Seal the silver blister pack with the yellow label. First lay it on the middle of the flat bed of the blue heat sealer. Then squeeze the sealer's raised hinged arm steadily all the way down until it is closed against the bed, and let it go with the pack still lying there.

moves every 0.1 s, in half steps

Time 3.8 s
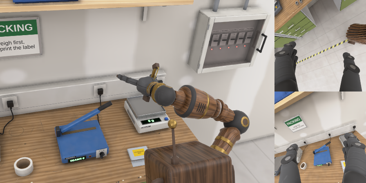C535 R514671519459529586590529533126t500425645i523574647m500574647r477574647e616688480 L420724310478590537594530483126t500576645i523426647m500426647r477426647e473716227

hold
R500494500e500494500 L500494500e500494500
R500480500e500480500 L500480500e500480500
R501464498e501464498 L500464500e500464500
R501452498e503448493 L500452500e505448498
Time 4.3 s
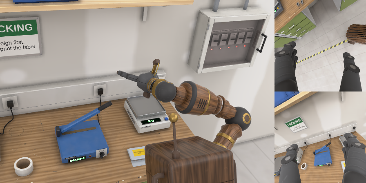C535 R514665519459529586590529533126t500425645i523574647m500574647r477574647e616683479 L420718310478590537594530483126t500576645i523426647m500426647r477426647e474711227

R500450500e505444489 L500448500e511438496
R502454501e502452496 L502452501e505448498
R502464501e494476513 L502464501e489474504
R500480500e494492513 L499480502e489490504
Re498498504 Le495498502
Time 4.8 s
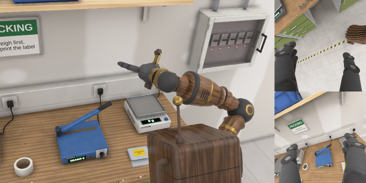C535 R514656519459529586590529533126t500425645i523574647m500574647r477574647e616674480 L420709310478590537594530483126t500576645i523426647m500426647r477426647e473701227

hold
hold
hold
Rt500498499i500501500m500501500r500501500
Rt500491496i500513494m500509496r500513494
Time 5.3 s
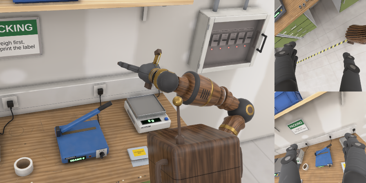C535 R514656518459529586590529533126t500424645i523575646m500575646r477575646e616673480 L420709310478590537594530483126t500576645i523426647m500426647r477426647e473701227

Ri500514493r500514493
Ri500514493r500514493
Ri500513491r500513491
Rt500499499i500512491r500512491
Ri500509493r500509493
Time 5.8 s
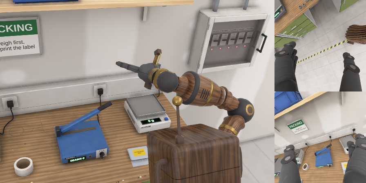C535 R514656519459529586590529533126t500416641i523597634m500582643r477597634e616673480 L420709310478590537594530483126t500576645i523426647m500426647r477426647e473701227

Ri500509493r500509493
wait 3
Rt500501500i500501499r500501499
hold
R500500500i500501499r500501499
R497502501498500499500
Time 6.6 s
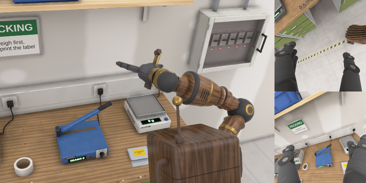C535 R514656519459529586590529533126t500417641i523604628m500582643r477604628e616673480 L420709310478590537594530483126t500576645i523426647m500426647r477426647e473701227

R495508502495498496500
R493514501494496495500
R488522501490494493500
R483528503487492490500
R481534502485490489500
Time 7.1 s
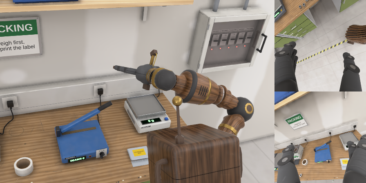C535 R511661519457538582590526535126t500417641i523604628m500582643r477604628e615671480 L420709310478590537594530483126t500576645i523426647m500426647r477426647e473701227

R480538500483488488500
R477544498480486486500
R475548497475484487500
R474552495474484486500
R471554491473482488500
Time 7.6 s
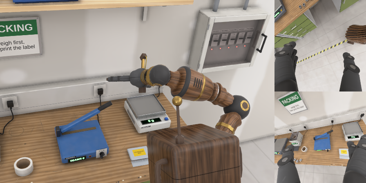C535 R504674518453559566588523542126t500417641i523604628m500582643r477604628e611671482 L420709310478590537594530483126t500576645i523426647m500426647r477426647e473701227

R470554489470480489500
R469552486467478490500
R471550482467478491500
R470550480465476495500
R468546479464476497500
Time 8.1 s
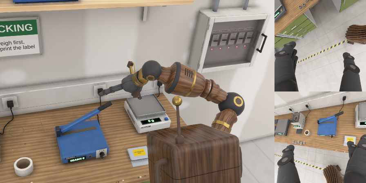C535 R496689513449579534580530551126t500417641i523604628m500582643r477604628e606671485 L420709310478590537594530483126t500576645i523426647m500426647r477426647e473701227

R466540478462478501500
R466532478463480505500
R465526480464480508500
R464522483463482509500
R464516488463486514500
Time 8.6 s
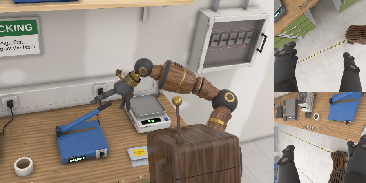C535 R487698507443582499570549552126t500417641i523604628m500582643r477604628e600670488 L420709310478590537594530483126t500576645i523426647m500426647r477426647e473701227

R463508494465490519500
R463502503467492520500
R464498512468496523500
R462496520470500524500
R463494529471504524500
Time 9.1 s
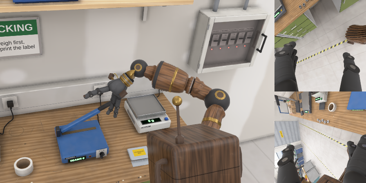C535 R475699508429563468553578534126t500417641i523604628m500582643r477604628e594672492 L420709310478590537594530483126t500576645i523426647m500426647r477426647e473701227

R465492539475508526500
R470492548477510527500
R473494556478514525500
R476496564480518524500
R480498568486520522500
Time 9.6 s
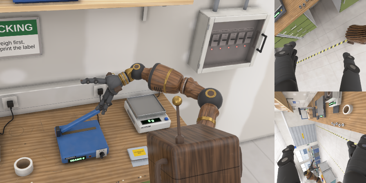C535 R466697522413536466535593511126t500417641i523604628m500582643r477604628e588674495 L420709310478590537594530483126t500576645i523426647m500426647r477426647e473701227

R486500570486522520500
R491502573489522519500
R495504574490524517500
R499506574491524516500
R503508572493524515500
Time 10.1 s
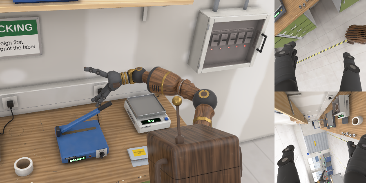C535 R464697542403518482519598495126t500417641i523604628m500582643r477604628e584677497 L420709310478590537594530483126t500576645i523426647m500426647r477426647e473701227

R504510568495522511500
R508510565496522509500
R508510559497520507500
R512510551497518507500
R512508547498516505500
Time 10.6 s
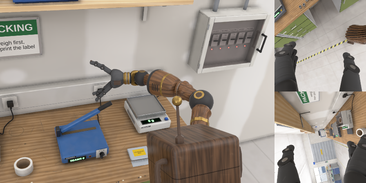C535 R466700560400509500508599489126t500417641i523604628m500582643r477604628e582680498 L420709310478590537594530483126t500576645i523426647m500426647r477426647e473701227

R510510540498514504500
R509508533498512504500
R508506526499510502500
R505502518499508502500
R505502509
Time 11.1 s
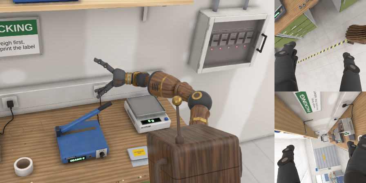C535 R468702569401506511504599487126t500417641i523604628m500582643r477604628e581681499 L420709310478590537594530483126t500576645i523426647m500426647r477426647e473701227

hold
hold
R500498500
hold
hold
hold
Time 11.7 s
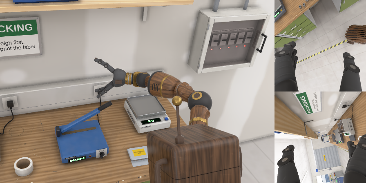C535 R468702569401506511504599486126t500417641i523604628m500582643r477604628e581681499 L420709310478590537594530483126t500576645i523426647m500426647r477426647e473701227

R489514506498510490500
R475532513495520482500
R464548517490534474500
R462560520485544471500
R477558516481548474500
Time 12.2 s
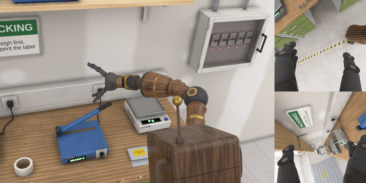C535 R461714574411527536518595474126t500417641i523604628m500582643r477604628e575675498 L420709310478590537594530483126t500576645i523426647m500426647r477426647e473701227

R497554507481548478500
R513542501481546485500
R527534499479544488500
R549534494473550488500
R573538489465558484500
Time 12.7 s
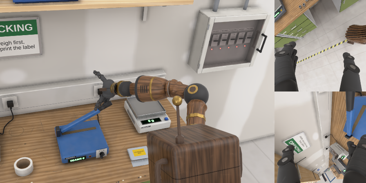C535 R470726574439549562512583446126t500417641i523604628m500582643r477604628e574670496 L420709310478590537594530483126t500576645i523426647m500426647r477426647e473701227

R595528490462562487500
R607516491462560492500
R605506497469550495500
R593498503475542497500
R576494506481536498500
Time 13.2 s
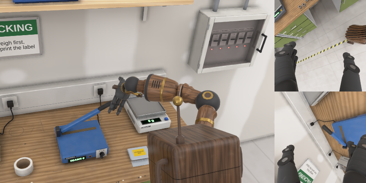C535 R497729573473571565484564424126t500417641i523604628m500582643r477604628e588678496 L421709310478590537594530483126t500576645i523426647m500426647r477426647e473701227

R558492507487528499500
R533494504494516499500
hold
hold
hold
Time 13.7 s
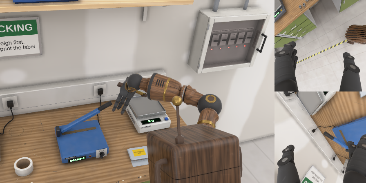C535 R503729574480574564477561424126t500417641i523604628m500582643r477604628e591683497 L420709310478590537594530483126t500576645i523426647m500426647r477426647e473701227

hold
hold
R502498501
hold
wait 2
R502500501
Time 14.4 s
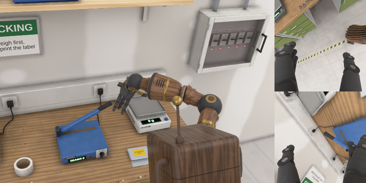C535 R503728574480574565477561424126t500417641i523604628m500582643r477604628e591683497 L420709310478590537594530483126t500576645i523426647m500426647r477426647e473701227

R508500506500504500500
R518500515498508504500
R530502525498514505500
R544506533495520506500
R554512540492526507500
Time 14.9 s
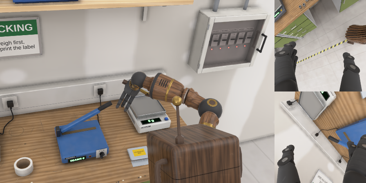C535 R511730580485575564465557426126t500417641i523604628m500582643r477604628e593689498 L420709310478590537594530483126t500576645i523426647m500426647r477426647e473701227

R564520542490530508500
R571530541487534509500
R577544537483538508500
R580560532481540509500e498564505
R576574521476542509500e490580507
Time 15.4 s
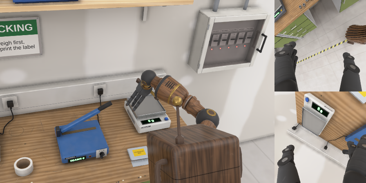C535 R531742590498584554436541435126t500417641i523604628m500582643r477604628e594703499 L420709310478590537594530483126t500576645i523426647m500426647r477426647e473701227

R568588509472542509500e482580505
R559598496469540506500
R547606479465538504500
R531608466461536504500
R514608454459532503500
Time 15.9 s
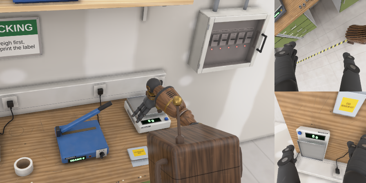C535 R544770585507597522414517453126t500417641i523604628m500582643r477604628e586724500 L420709310478590537594530483126t500576645i523426647m500426647r477426647e473701227

R499604445460528502500
R489594438461524498500
R479584435461520498500
R472572435464516497500
R469558438469512497500
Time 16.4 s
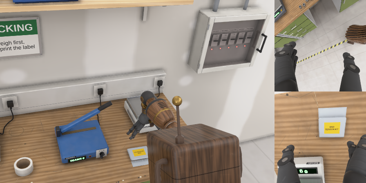C535 R540794567509598485406504467126t500417641i523604628m500582643r477604628e572739498 L420709310478590537594530483126t500576645i523426647m500426647r477426647e473701227

R469546442471508496500
R472534450477506498500
R478524461483504499500
R487516475487502499500
R493508486492502499500
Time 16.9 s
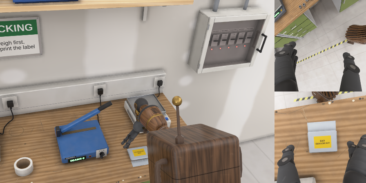C535 R534802556510594468404500471126t500417641i523604628m500582643r477604628e563744496 L420709310478590537594530483126t500576645i523426647m500426647r477426647e473701227

R498500495
hold
hold
R498514499
R494530499
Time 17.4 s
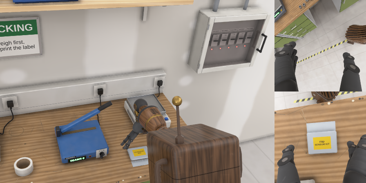C535 R533804555510594467404500472126t500417641i523604628m500582643r477604628e562744496 L420709310478590537594530483126t500576645i523426647m500426647r477426647e473701227

R492542499
R495542498502498501500 L500498500
R499540497
R502534501 Le528456491
R502526501
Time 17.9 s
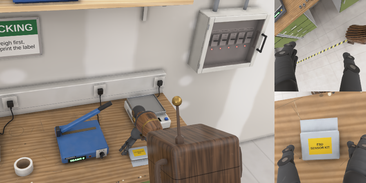C535 R532814555510594467404500471126t500417641i523604628m500582643r477604628e556746495 L420709310478590537594530483126t500576645i523426647m500426647r477426647e476697226

R502518501 L502498501
R502510501
hold
hold
R498498499 Le474540508
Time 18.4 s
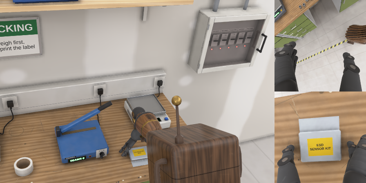C535 R532816555510594468404500471126t500417641i523604628m500582643r477604628e555746495 L420709310478590537594530483126t500576645i523426647m500426647r477426647e477696226

hold
hold
hold
Rt500508503m500494503
Rt500507503m500494502
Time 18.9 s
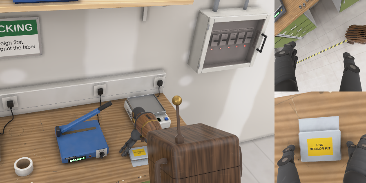C535 R532816555510594468404500471126t500420642i523604628m500580644r477604628e555746495 L420709310478590537594530483126t500576645i523426647m500426647r477426647e473701227

Rt500510505m500486506
R500500500t500509504m500488505
Rm500489504
R503498499
R503498499t500503501
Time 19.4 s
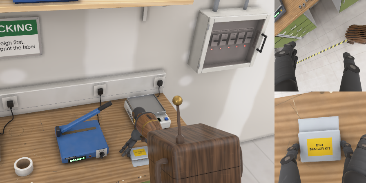C535 R533816555510594468404500471119t500429646i523604628m500566649r477604628e555746495 L421708310478590537594530483126t500576645i523426647m500426647r477426647e473701227

R498500499t500502500m500497500
R496500500t500500499
R496500500t500498498
Rt500499498
Rt500502500
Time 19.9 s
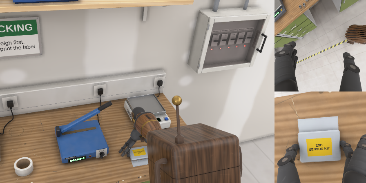C535 R531816555510594468404500470119t500428644i523604628m500565649r477604628e554746495 L420709310478590537594530483126t500576645i523426647m500426647r477426647e473701227

Rm500499500
R504500500t500502500 L502500501
hold
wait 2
R500498500
Rm500498501 Le505494498
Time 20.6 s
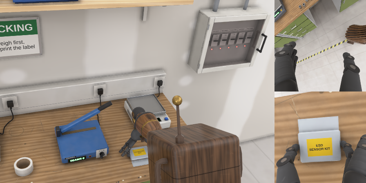C535 R532816555510594468404500471118t500429644i523604628m500565649r477604628e555746495 L420709310478590537594530483126t500576645i523426647m500426647r477426647e473701227

hold
hold
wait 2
Rm500498500
R500494500
R498478499500502500500
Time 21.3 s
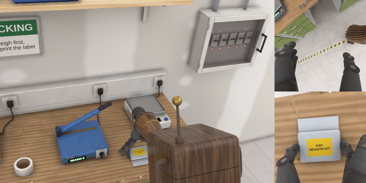C535 R532815555510594467404500471118t500429644i523604628m500565649r477604628e555746495 L420709310478590537594530483126t500576645i523426647m500426647r477426647e474701227

R494464499500508500500
R494458499500518500500
R495462498500522500500
R498478499
hold
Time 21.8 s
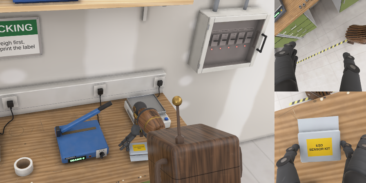C535 R530807555506594467402500483118t500429644i523604628m500565649r477604628e560745496 L420709310478590537594530483126t500576645i523426647m500426647r477426647e473701227

R498500499
hold
R501498498
R503498499 Le524460491
Le528454491
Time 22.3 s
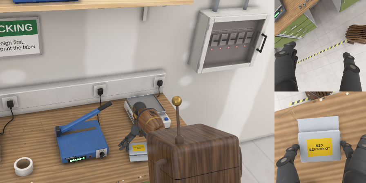C535 R530807555506594467402500483118t500429644i523604628m500565649r477604628e560745496 L420709310478590537594530483126t500576645i523426647m500426647r477426647e476697226

hold
hold
hold
hold
R496498498 Le472546509
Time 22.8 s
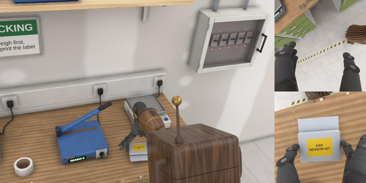C535 R530807555506594467402500483118t500429644i523604628m500565649r477604628e560745496 L420709310478590537594530483126t500576645i523426647m500426647r477426647e477695226

R496500498
R496500498
R498498499500502500500
hold
hold
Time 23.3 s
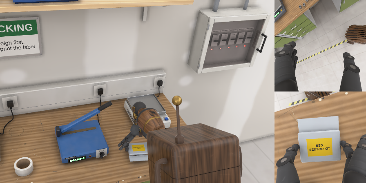C535 R530807555506594467401500483118t500429644i523604628m500565649r477604628e560745496 L420709310478590537594530483126t500576645i523426647m500426647r477426647e473701227

R498490499500508500500
R492476499500520500500
R484462497500534500500
R476452496500546500500
R466452493499556502500
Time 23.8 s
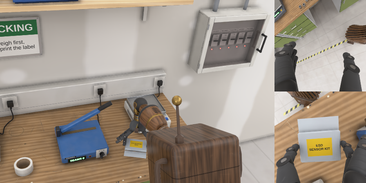C535 R525799554496594467401500513118t500429644i523604628m500565649r477604628e564744496 L420709310478590537594530483126t500576645i523426647m500426647r477426647e473701227

R457460494499562502500
R449470492500564500500
R445480490500564500500
R445488490499566502500
R445494490499566502500
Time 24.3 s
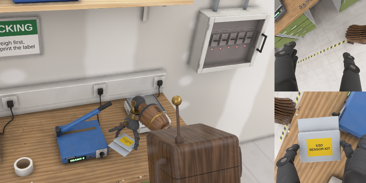C535 R510793552478594476427500568118t500429644i523604628m500565649r477604628e571744496 L420709310478590537594530483126t500576645i523426647m500426647r477426647e473701227

R445496490499564502500
R446498489499564502500
R448500489499566502500
R445500490499566502500
R446498489500566500500
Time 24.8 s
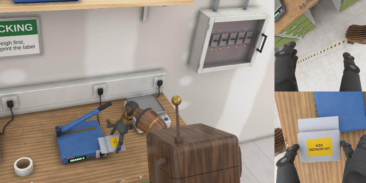C535 R495793550467594493480500598118t500429644i523604628m500565649r477604628e575747494 L420709310478590537594530483126t500576645i523426647m500426647r477426647e473701227

R448498489500564500500
R445498490502564501500
R437498489499564502500
R435498488499566502500
R437498489500566500500
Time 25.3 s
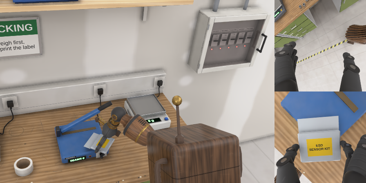C535 R478793547469594513541500591118t500429644i523604628m500565649r477604628e565756490 L420709310478590537594530483126t500576645i523426647m500426647r477426647e473701227

R439498490500564500500
R441500491500564500500
R440502497503562499500
R437504502503556499500 Le503494497
R442508511500550500500
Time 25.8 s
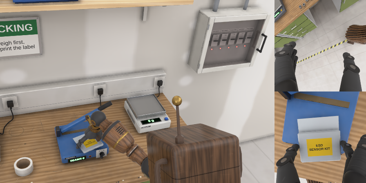C535 R461794547481594528584500555118t500429644i523604628m500565649r477604628e540762481 L420709310478590537594530483126t500576645i523426647m500426647r477426647e473701227

R450510519500544500500
R460512526500532500500
R469514530502518501500
R480514530502508501500
R488512526
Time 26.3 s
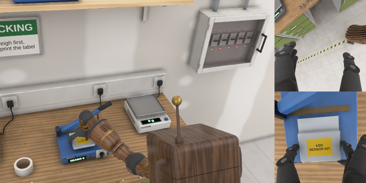C535 R452798554488594531593500536118t500429644i523604628m500565649r477604628e522755478 L420709310478590537594530483126t500576645i523426647m500426647r477426647e473701227

R495506515
hold
hold
hold
hold
R502500501
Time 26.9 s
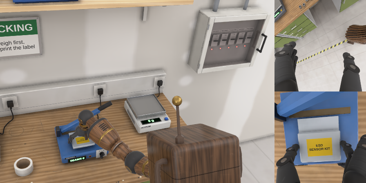C535 R452798556488594531593500536118t500429644i523604628m500565649r477604628e521753479 L420709310478590537594530483126t500576645i523426647m500426647r477426647e473701227

R504500502
hold
hold
R500502511
R497504521
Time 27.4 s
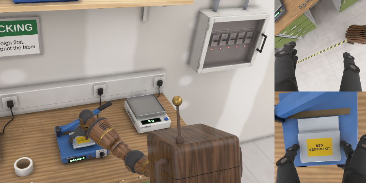C535 R452799557488594531593500536118t500429644i523604628m500565649r477604628e521752479 L420709310478590537594530483126t500576645i523426647m500426647r477426647e473701227

R495506526
R496510524
R498510514
R499510506
hold
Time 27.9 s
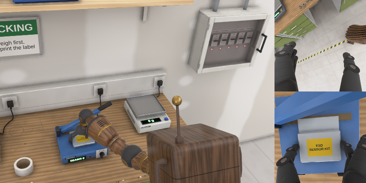C535 R451802562488594531593500536119t500429644i523604628m500565649r477604628e517746480 L420709310478590537594530483126t500576645i523426647m500426647r477426647e473701227

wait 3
R500502500
Rt500495500m500505500
R500500500500500500500t500498501m500506499
Rt500497501m500508498
Rt500495499m500510496
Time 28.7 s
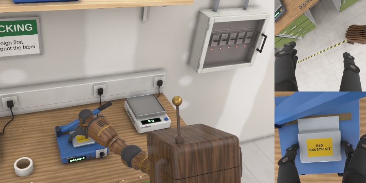C535 R451802562488594532593500536126t500426645i523604628m500571648r477604628e516745480 L420709310478590537594530483126t500576645i523426647m500426647r477426647e473701227

Rt500494498m500510496
Rt500492497m500508496
Rt500493497
Rt500496498
hold
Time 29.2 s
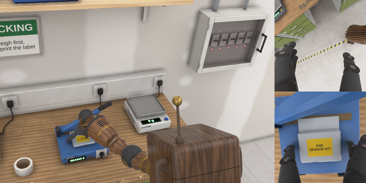C535 R451802562488594532593500536126t500417641i523604628m500582643r477604628e516745480 L420709310478590537594530483126t500576645i523426647m500426647r477426647e473701227

hold
R501484498504500502500
R501468498507500503500
R503456497515500505500
R505450494521500507500
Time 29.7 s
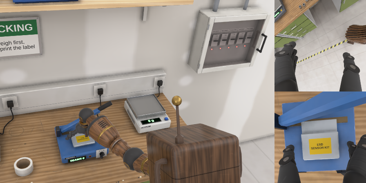C535 R451796562486592538593500536126t500416641i523604628m500582643r477604628e520751480 L420709310478590537594530483126t500576645i523426647m500426647r477426647e473701227

R506460492516500507500
R505472494511500505500 L503498499
R502486496505500502500
R502496501 Le528456491
R501502503
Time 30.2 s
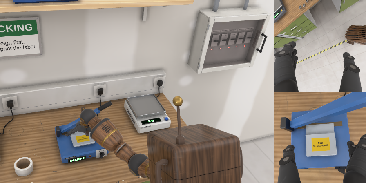C535 R452789560482587546593500536126t500416641i523604628m500582643r477604628e525757479 L420709310478590537594530483126t500576645i523426647m500426647r477426647e476697226

hold
hold
hold
hold
R496500498 Le472544509
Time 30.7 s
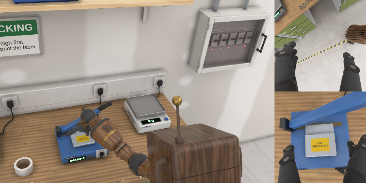C535 R452789561482587546593500536126t500416641i523604628m500582643r477604628e526756479 L420709310478590537594530483126t500576645i523426647m500426647r477426647e477695226

R495500498
hold
R501498498
L503500499
hold
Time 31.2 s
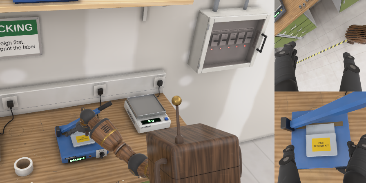C535 R451789560482587546593500536126t500416641i523604628m500582643r477604628e525756478 L420709310478590537594530483126t500576645i523426647m500426647r477426647e473701227

R502490501502496496500t500514504i500463519m500485504r500463519
R507468503505486489500t500520504i500458519m500480504r500458519
R515446507508474482500m500482502
R520434509511460472500t500512500i500483502m500487500r500483502
R526430512512450464500t500509500i500487500m500488500r500487500
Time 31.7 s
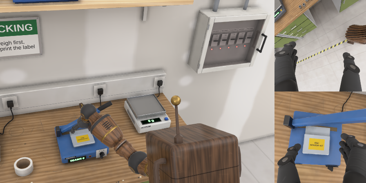C535 R454780562485587548583485553107t500436645i523562647m500560646r477562647e525754480 L420709310478590537594530483126t500576645i523426647m500426647r477426647e473701227

R528432515513446462500t500507500i500488500m500487500r500488500
R525440518513446462500t500506500i500488500m500489500r500488500
R525450522514444460500t500506500i500495500m500494500r500495500 L497500501
R531456527516444461500t500507499i500495500m500497500r500495500
R538462533516444461500t500509499i500496500m500498500r500496500
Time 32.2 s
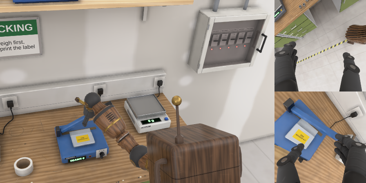C535 R462764567490584553535453581084t500445645i523549646m500547646r477549646e527749485 L420709310478590537594530483126t500576645i523426647m500426647r477426647e473701227

R544472538514446460500t500499500i500498500m500497500r500498500
R548480544513446462500t500507501i500493500m500494500r500493500
R552494545514450465500t500504500i500499500m500500501r500499500
R551512543512456468500t500509500i500496500m500498500r500496500
R544526538510462474500t500502499i500502500m500502500r500502500
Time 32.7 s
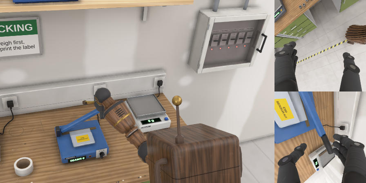C535 R475761579492580559476441577074t500453645i523544646m500544647r477544647e536747490 L420709310478590537594530483126t500576645i523426647m500426647r477426647e473701227

R535536529506474483500
R527542519503488493500t500499500m500502500
R520540509500496500500
R517538506498498504500
R519542506498500505500
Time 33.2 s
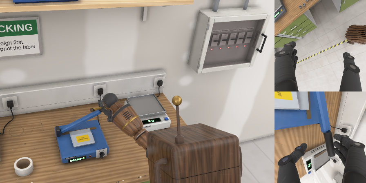C535 R482771584490580560462441572075t500453645i523545646m500545647r477546646e545750491 L420709310478590537594530483126t500576645i523426647m500426647r477426647e473701227

R521548507498500505500
R520554509497500507500
R516556507497500507500
R515554505497500507500r500498500
R514554504497500507500
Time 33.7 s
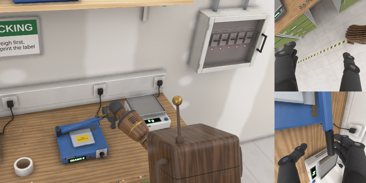C535 R486785586485580558466441573075t500453645i523545646m500545647r477547646e553754490 L420709310478590537594530483126t500576645i523426647m500426647r477426647e473701227

R512552503497500507500
R507548503498500505500
R505542502498502505500r500497501
R502536501498500505500
R502530501498500504500
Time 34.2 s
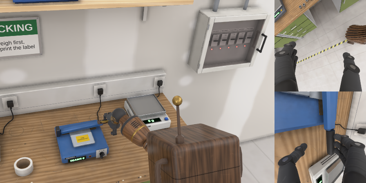C535 R488798586480580556469441574075t500453645i523545646m500546647r477546647e556756489 L420709310478590537594530483126t500576645i523426647m500426647r477426647e473701227

R502524501
R502518501499500502500
R502514501r500498500
R502512501499500502500
R500512500r500498499
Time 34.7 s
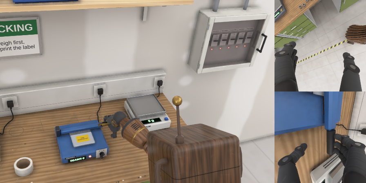C535 R488802587479580556471440574076t500453645i523547646m500546646r477546647e556757488 L420709310478590537594530483126t500576645i523426647m500426647r477426647e473701227

R500514500m500499500
R502514501i500498501
R501516498m500497501
R501516498i500496501
Ri500495501r500495501 L498500504e509486495
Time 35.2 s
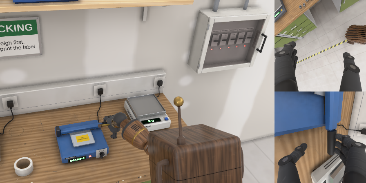C535 R488803586478579557471439574078t500453645i523549647m500549647r477548646e556758488 L421708309477590537594530484126t500576645i523426647m500426647r477426647e474701227

Ri500493500m500494500r500494501 Le529452489
R502514501m500493500r500493501 L498498505
Ri500492500m500493500 Le507486499
Ri500492500m500493500r500493500 L500498504
Ri500491500m500492500r500493500 Le488520501
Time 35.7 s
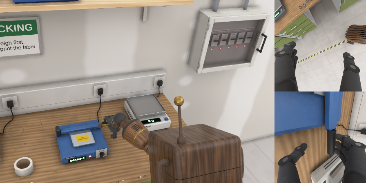C535 R488803587478579557471439573077t500453645i523548646m500548646r477547646e556758488 L421708310478590537594530483126t500576645i523426647m500426647r477426647e476696226

R500516500r500492500 Le477538507
Ri500491500
R501516498i500491500m500492500
Rm500492501
Ri500490501r500492501
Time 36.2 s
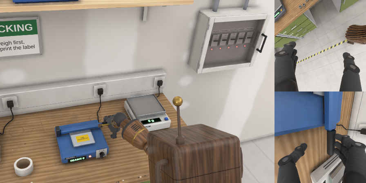C535 R488803587478579558471438573077t500453645i523547646m500547646r477546646e556758488 L420709309478590537594530483126t500576645i523426647m500426647r477426647e473701227

Rm500491501
Ri500490500
Ri500490500m500491500
Ri500490500
Ri500490500
hold
Ri500489500
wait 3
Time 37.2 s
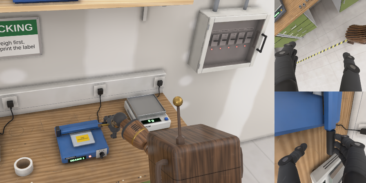C535 R488802587478579558471438573076t500453645i523546647m500546647r477546647e556758488 L420709309478590537594530483126t500576645i523426647m500426647r477426647e473701227

Ri500489499m500491499r500493500
hold
hold
hold
Rr500493500
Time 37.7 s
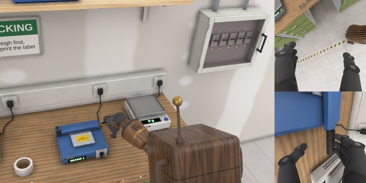C535 R488802587478579558471438573075t500453645i523545646m500545646r477545647e556758488 L420709309478590537594530483126t500576645i523426647m500426647r477426647e473701227

hold
R502518496m500492500
hold
R506518496r500494500
R503518497
R502518496i500489500
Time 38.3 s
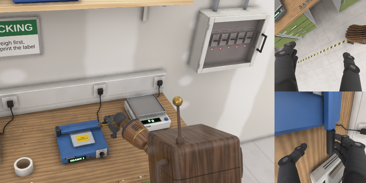C535 R488802587478579558471438573075t500453645i523546646m500545646r477545647e556758488 L420709309478590537594530483126t500576645i523426647m500426647r477426647e473701227

hold
Rm500492501
hold
R503518497 L500500504
R503518497
R503518497m500492500
R503512497t500493500i500497502m500499501r500502501
R502500495495500496500t500486500i500505502m500510501r500510500
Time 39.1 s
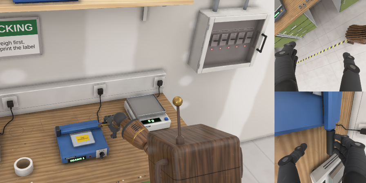C535 R488802587478579557471439573077t500452645i523546647m500546647r477546647e556758488 L420709310478590537594530483126t500576645i523426647m500426647r477426647e473701227

R503480493496500494500t500477500i500519502m500520501r500524500
R501452494499500493500t500477500i500521501m500523500r500524500
R494430493501500492500t500483499i500518499r500514500
R490420489503500488500t500493499i500514497m500511498r500506499
R484416486503500488500t500497499i500507498m500507498r500503500
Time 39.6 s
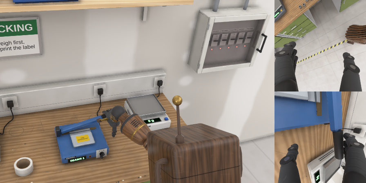C535 R488789585484580558467440573126t500426645i523574647m500573647r477574646e556755490 L420709310478590537594530483126t500576645i523426647m500426647r477426647e473701227

R478418486503500488500i500501499m500502499
R477424487502500490500m500499500
R478434486504502491500i500498500r500497501
R483440484503500493500m500499500r500496501 Le503496499
R494438484 L501498498
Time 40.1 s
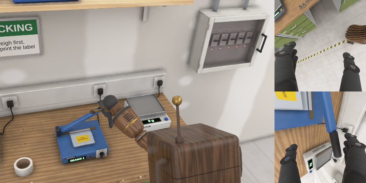C535 R482769580491579560461441571126t500424645i523574647m500574646r477575646e546751490 L421709310478590537594530483126t500576645i523426647m500426647r477426647e473701227

R510434478 L500500500e526462492
R520434461500502500500 L499500502e528456491
R527436440 Le512478497
R533444423 L502496501
R533456414 Le495508502
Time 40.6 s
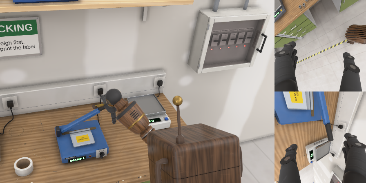C535 R487752567491579561462441571126t500424645i523574647m500574646r477574647e555749493 L420708310478590537594530483126t500576645i523426647m500426647r477426647e478694226

R529468417 Le467552509
R525478430
R518488451
R513494471
R508498486
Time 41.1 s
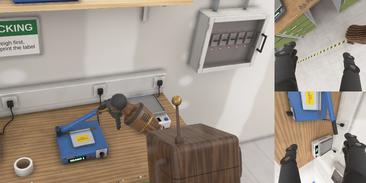C535 R493746551491579561462441571126t500424645i523574647m500574646r477574647e568745495 L420709310478590537594530483126t500576645i523426647m500426647r477426647e473701227

hold
hold
hold
hold
hold
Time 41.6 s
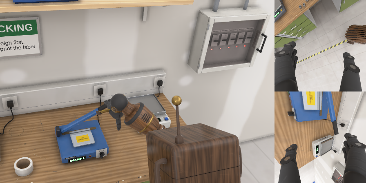C535 R493746550491579560462441571126t500424645i523574647m500574646r477574647e568745495 L420709310478590537594530483126t500576645i523426647m500426647r477426647e473701227

R505500502
R505500502
hold
hold
hold
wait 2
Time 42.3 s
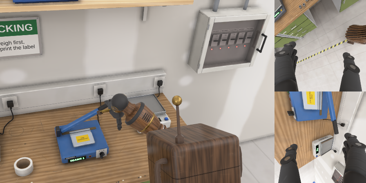C535 R494746551491579560462441571126t500424645i523574647m500574646r477574647e569744496 L420709310478590537594530483126t500576645i523426647m500426647r477426647e473701227

hold
hold
hold
hold
R504498500
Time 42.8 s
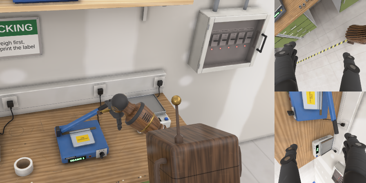C535 R494746551492579560462441571126t500424645i523574647m500574646r477574647e570744496 L420709310478590537594530483126t500576645i523426647m500426647r477426647e473701227

hold
Le495508502
hold
R496500500
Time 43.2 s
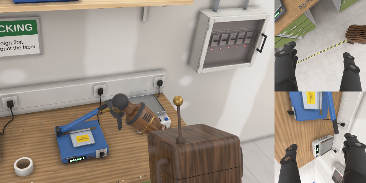C535 R494746551491579560462441571126t500424645i523574647m500574646r477574647e569745496 L420709310478590537594530483126t500576645i523426647m500426647r477426647e473702227

hold
hold
hold
Le506490496
done
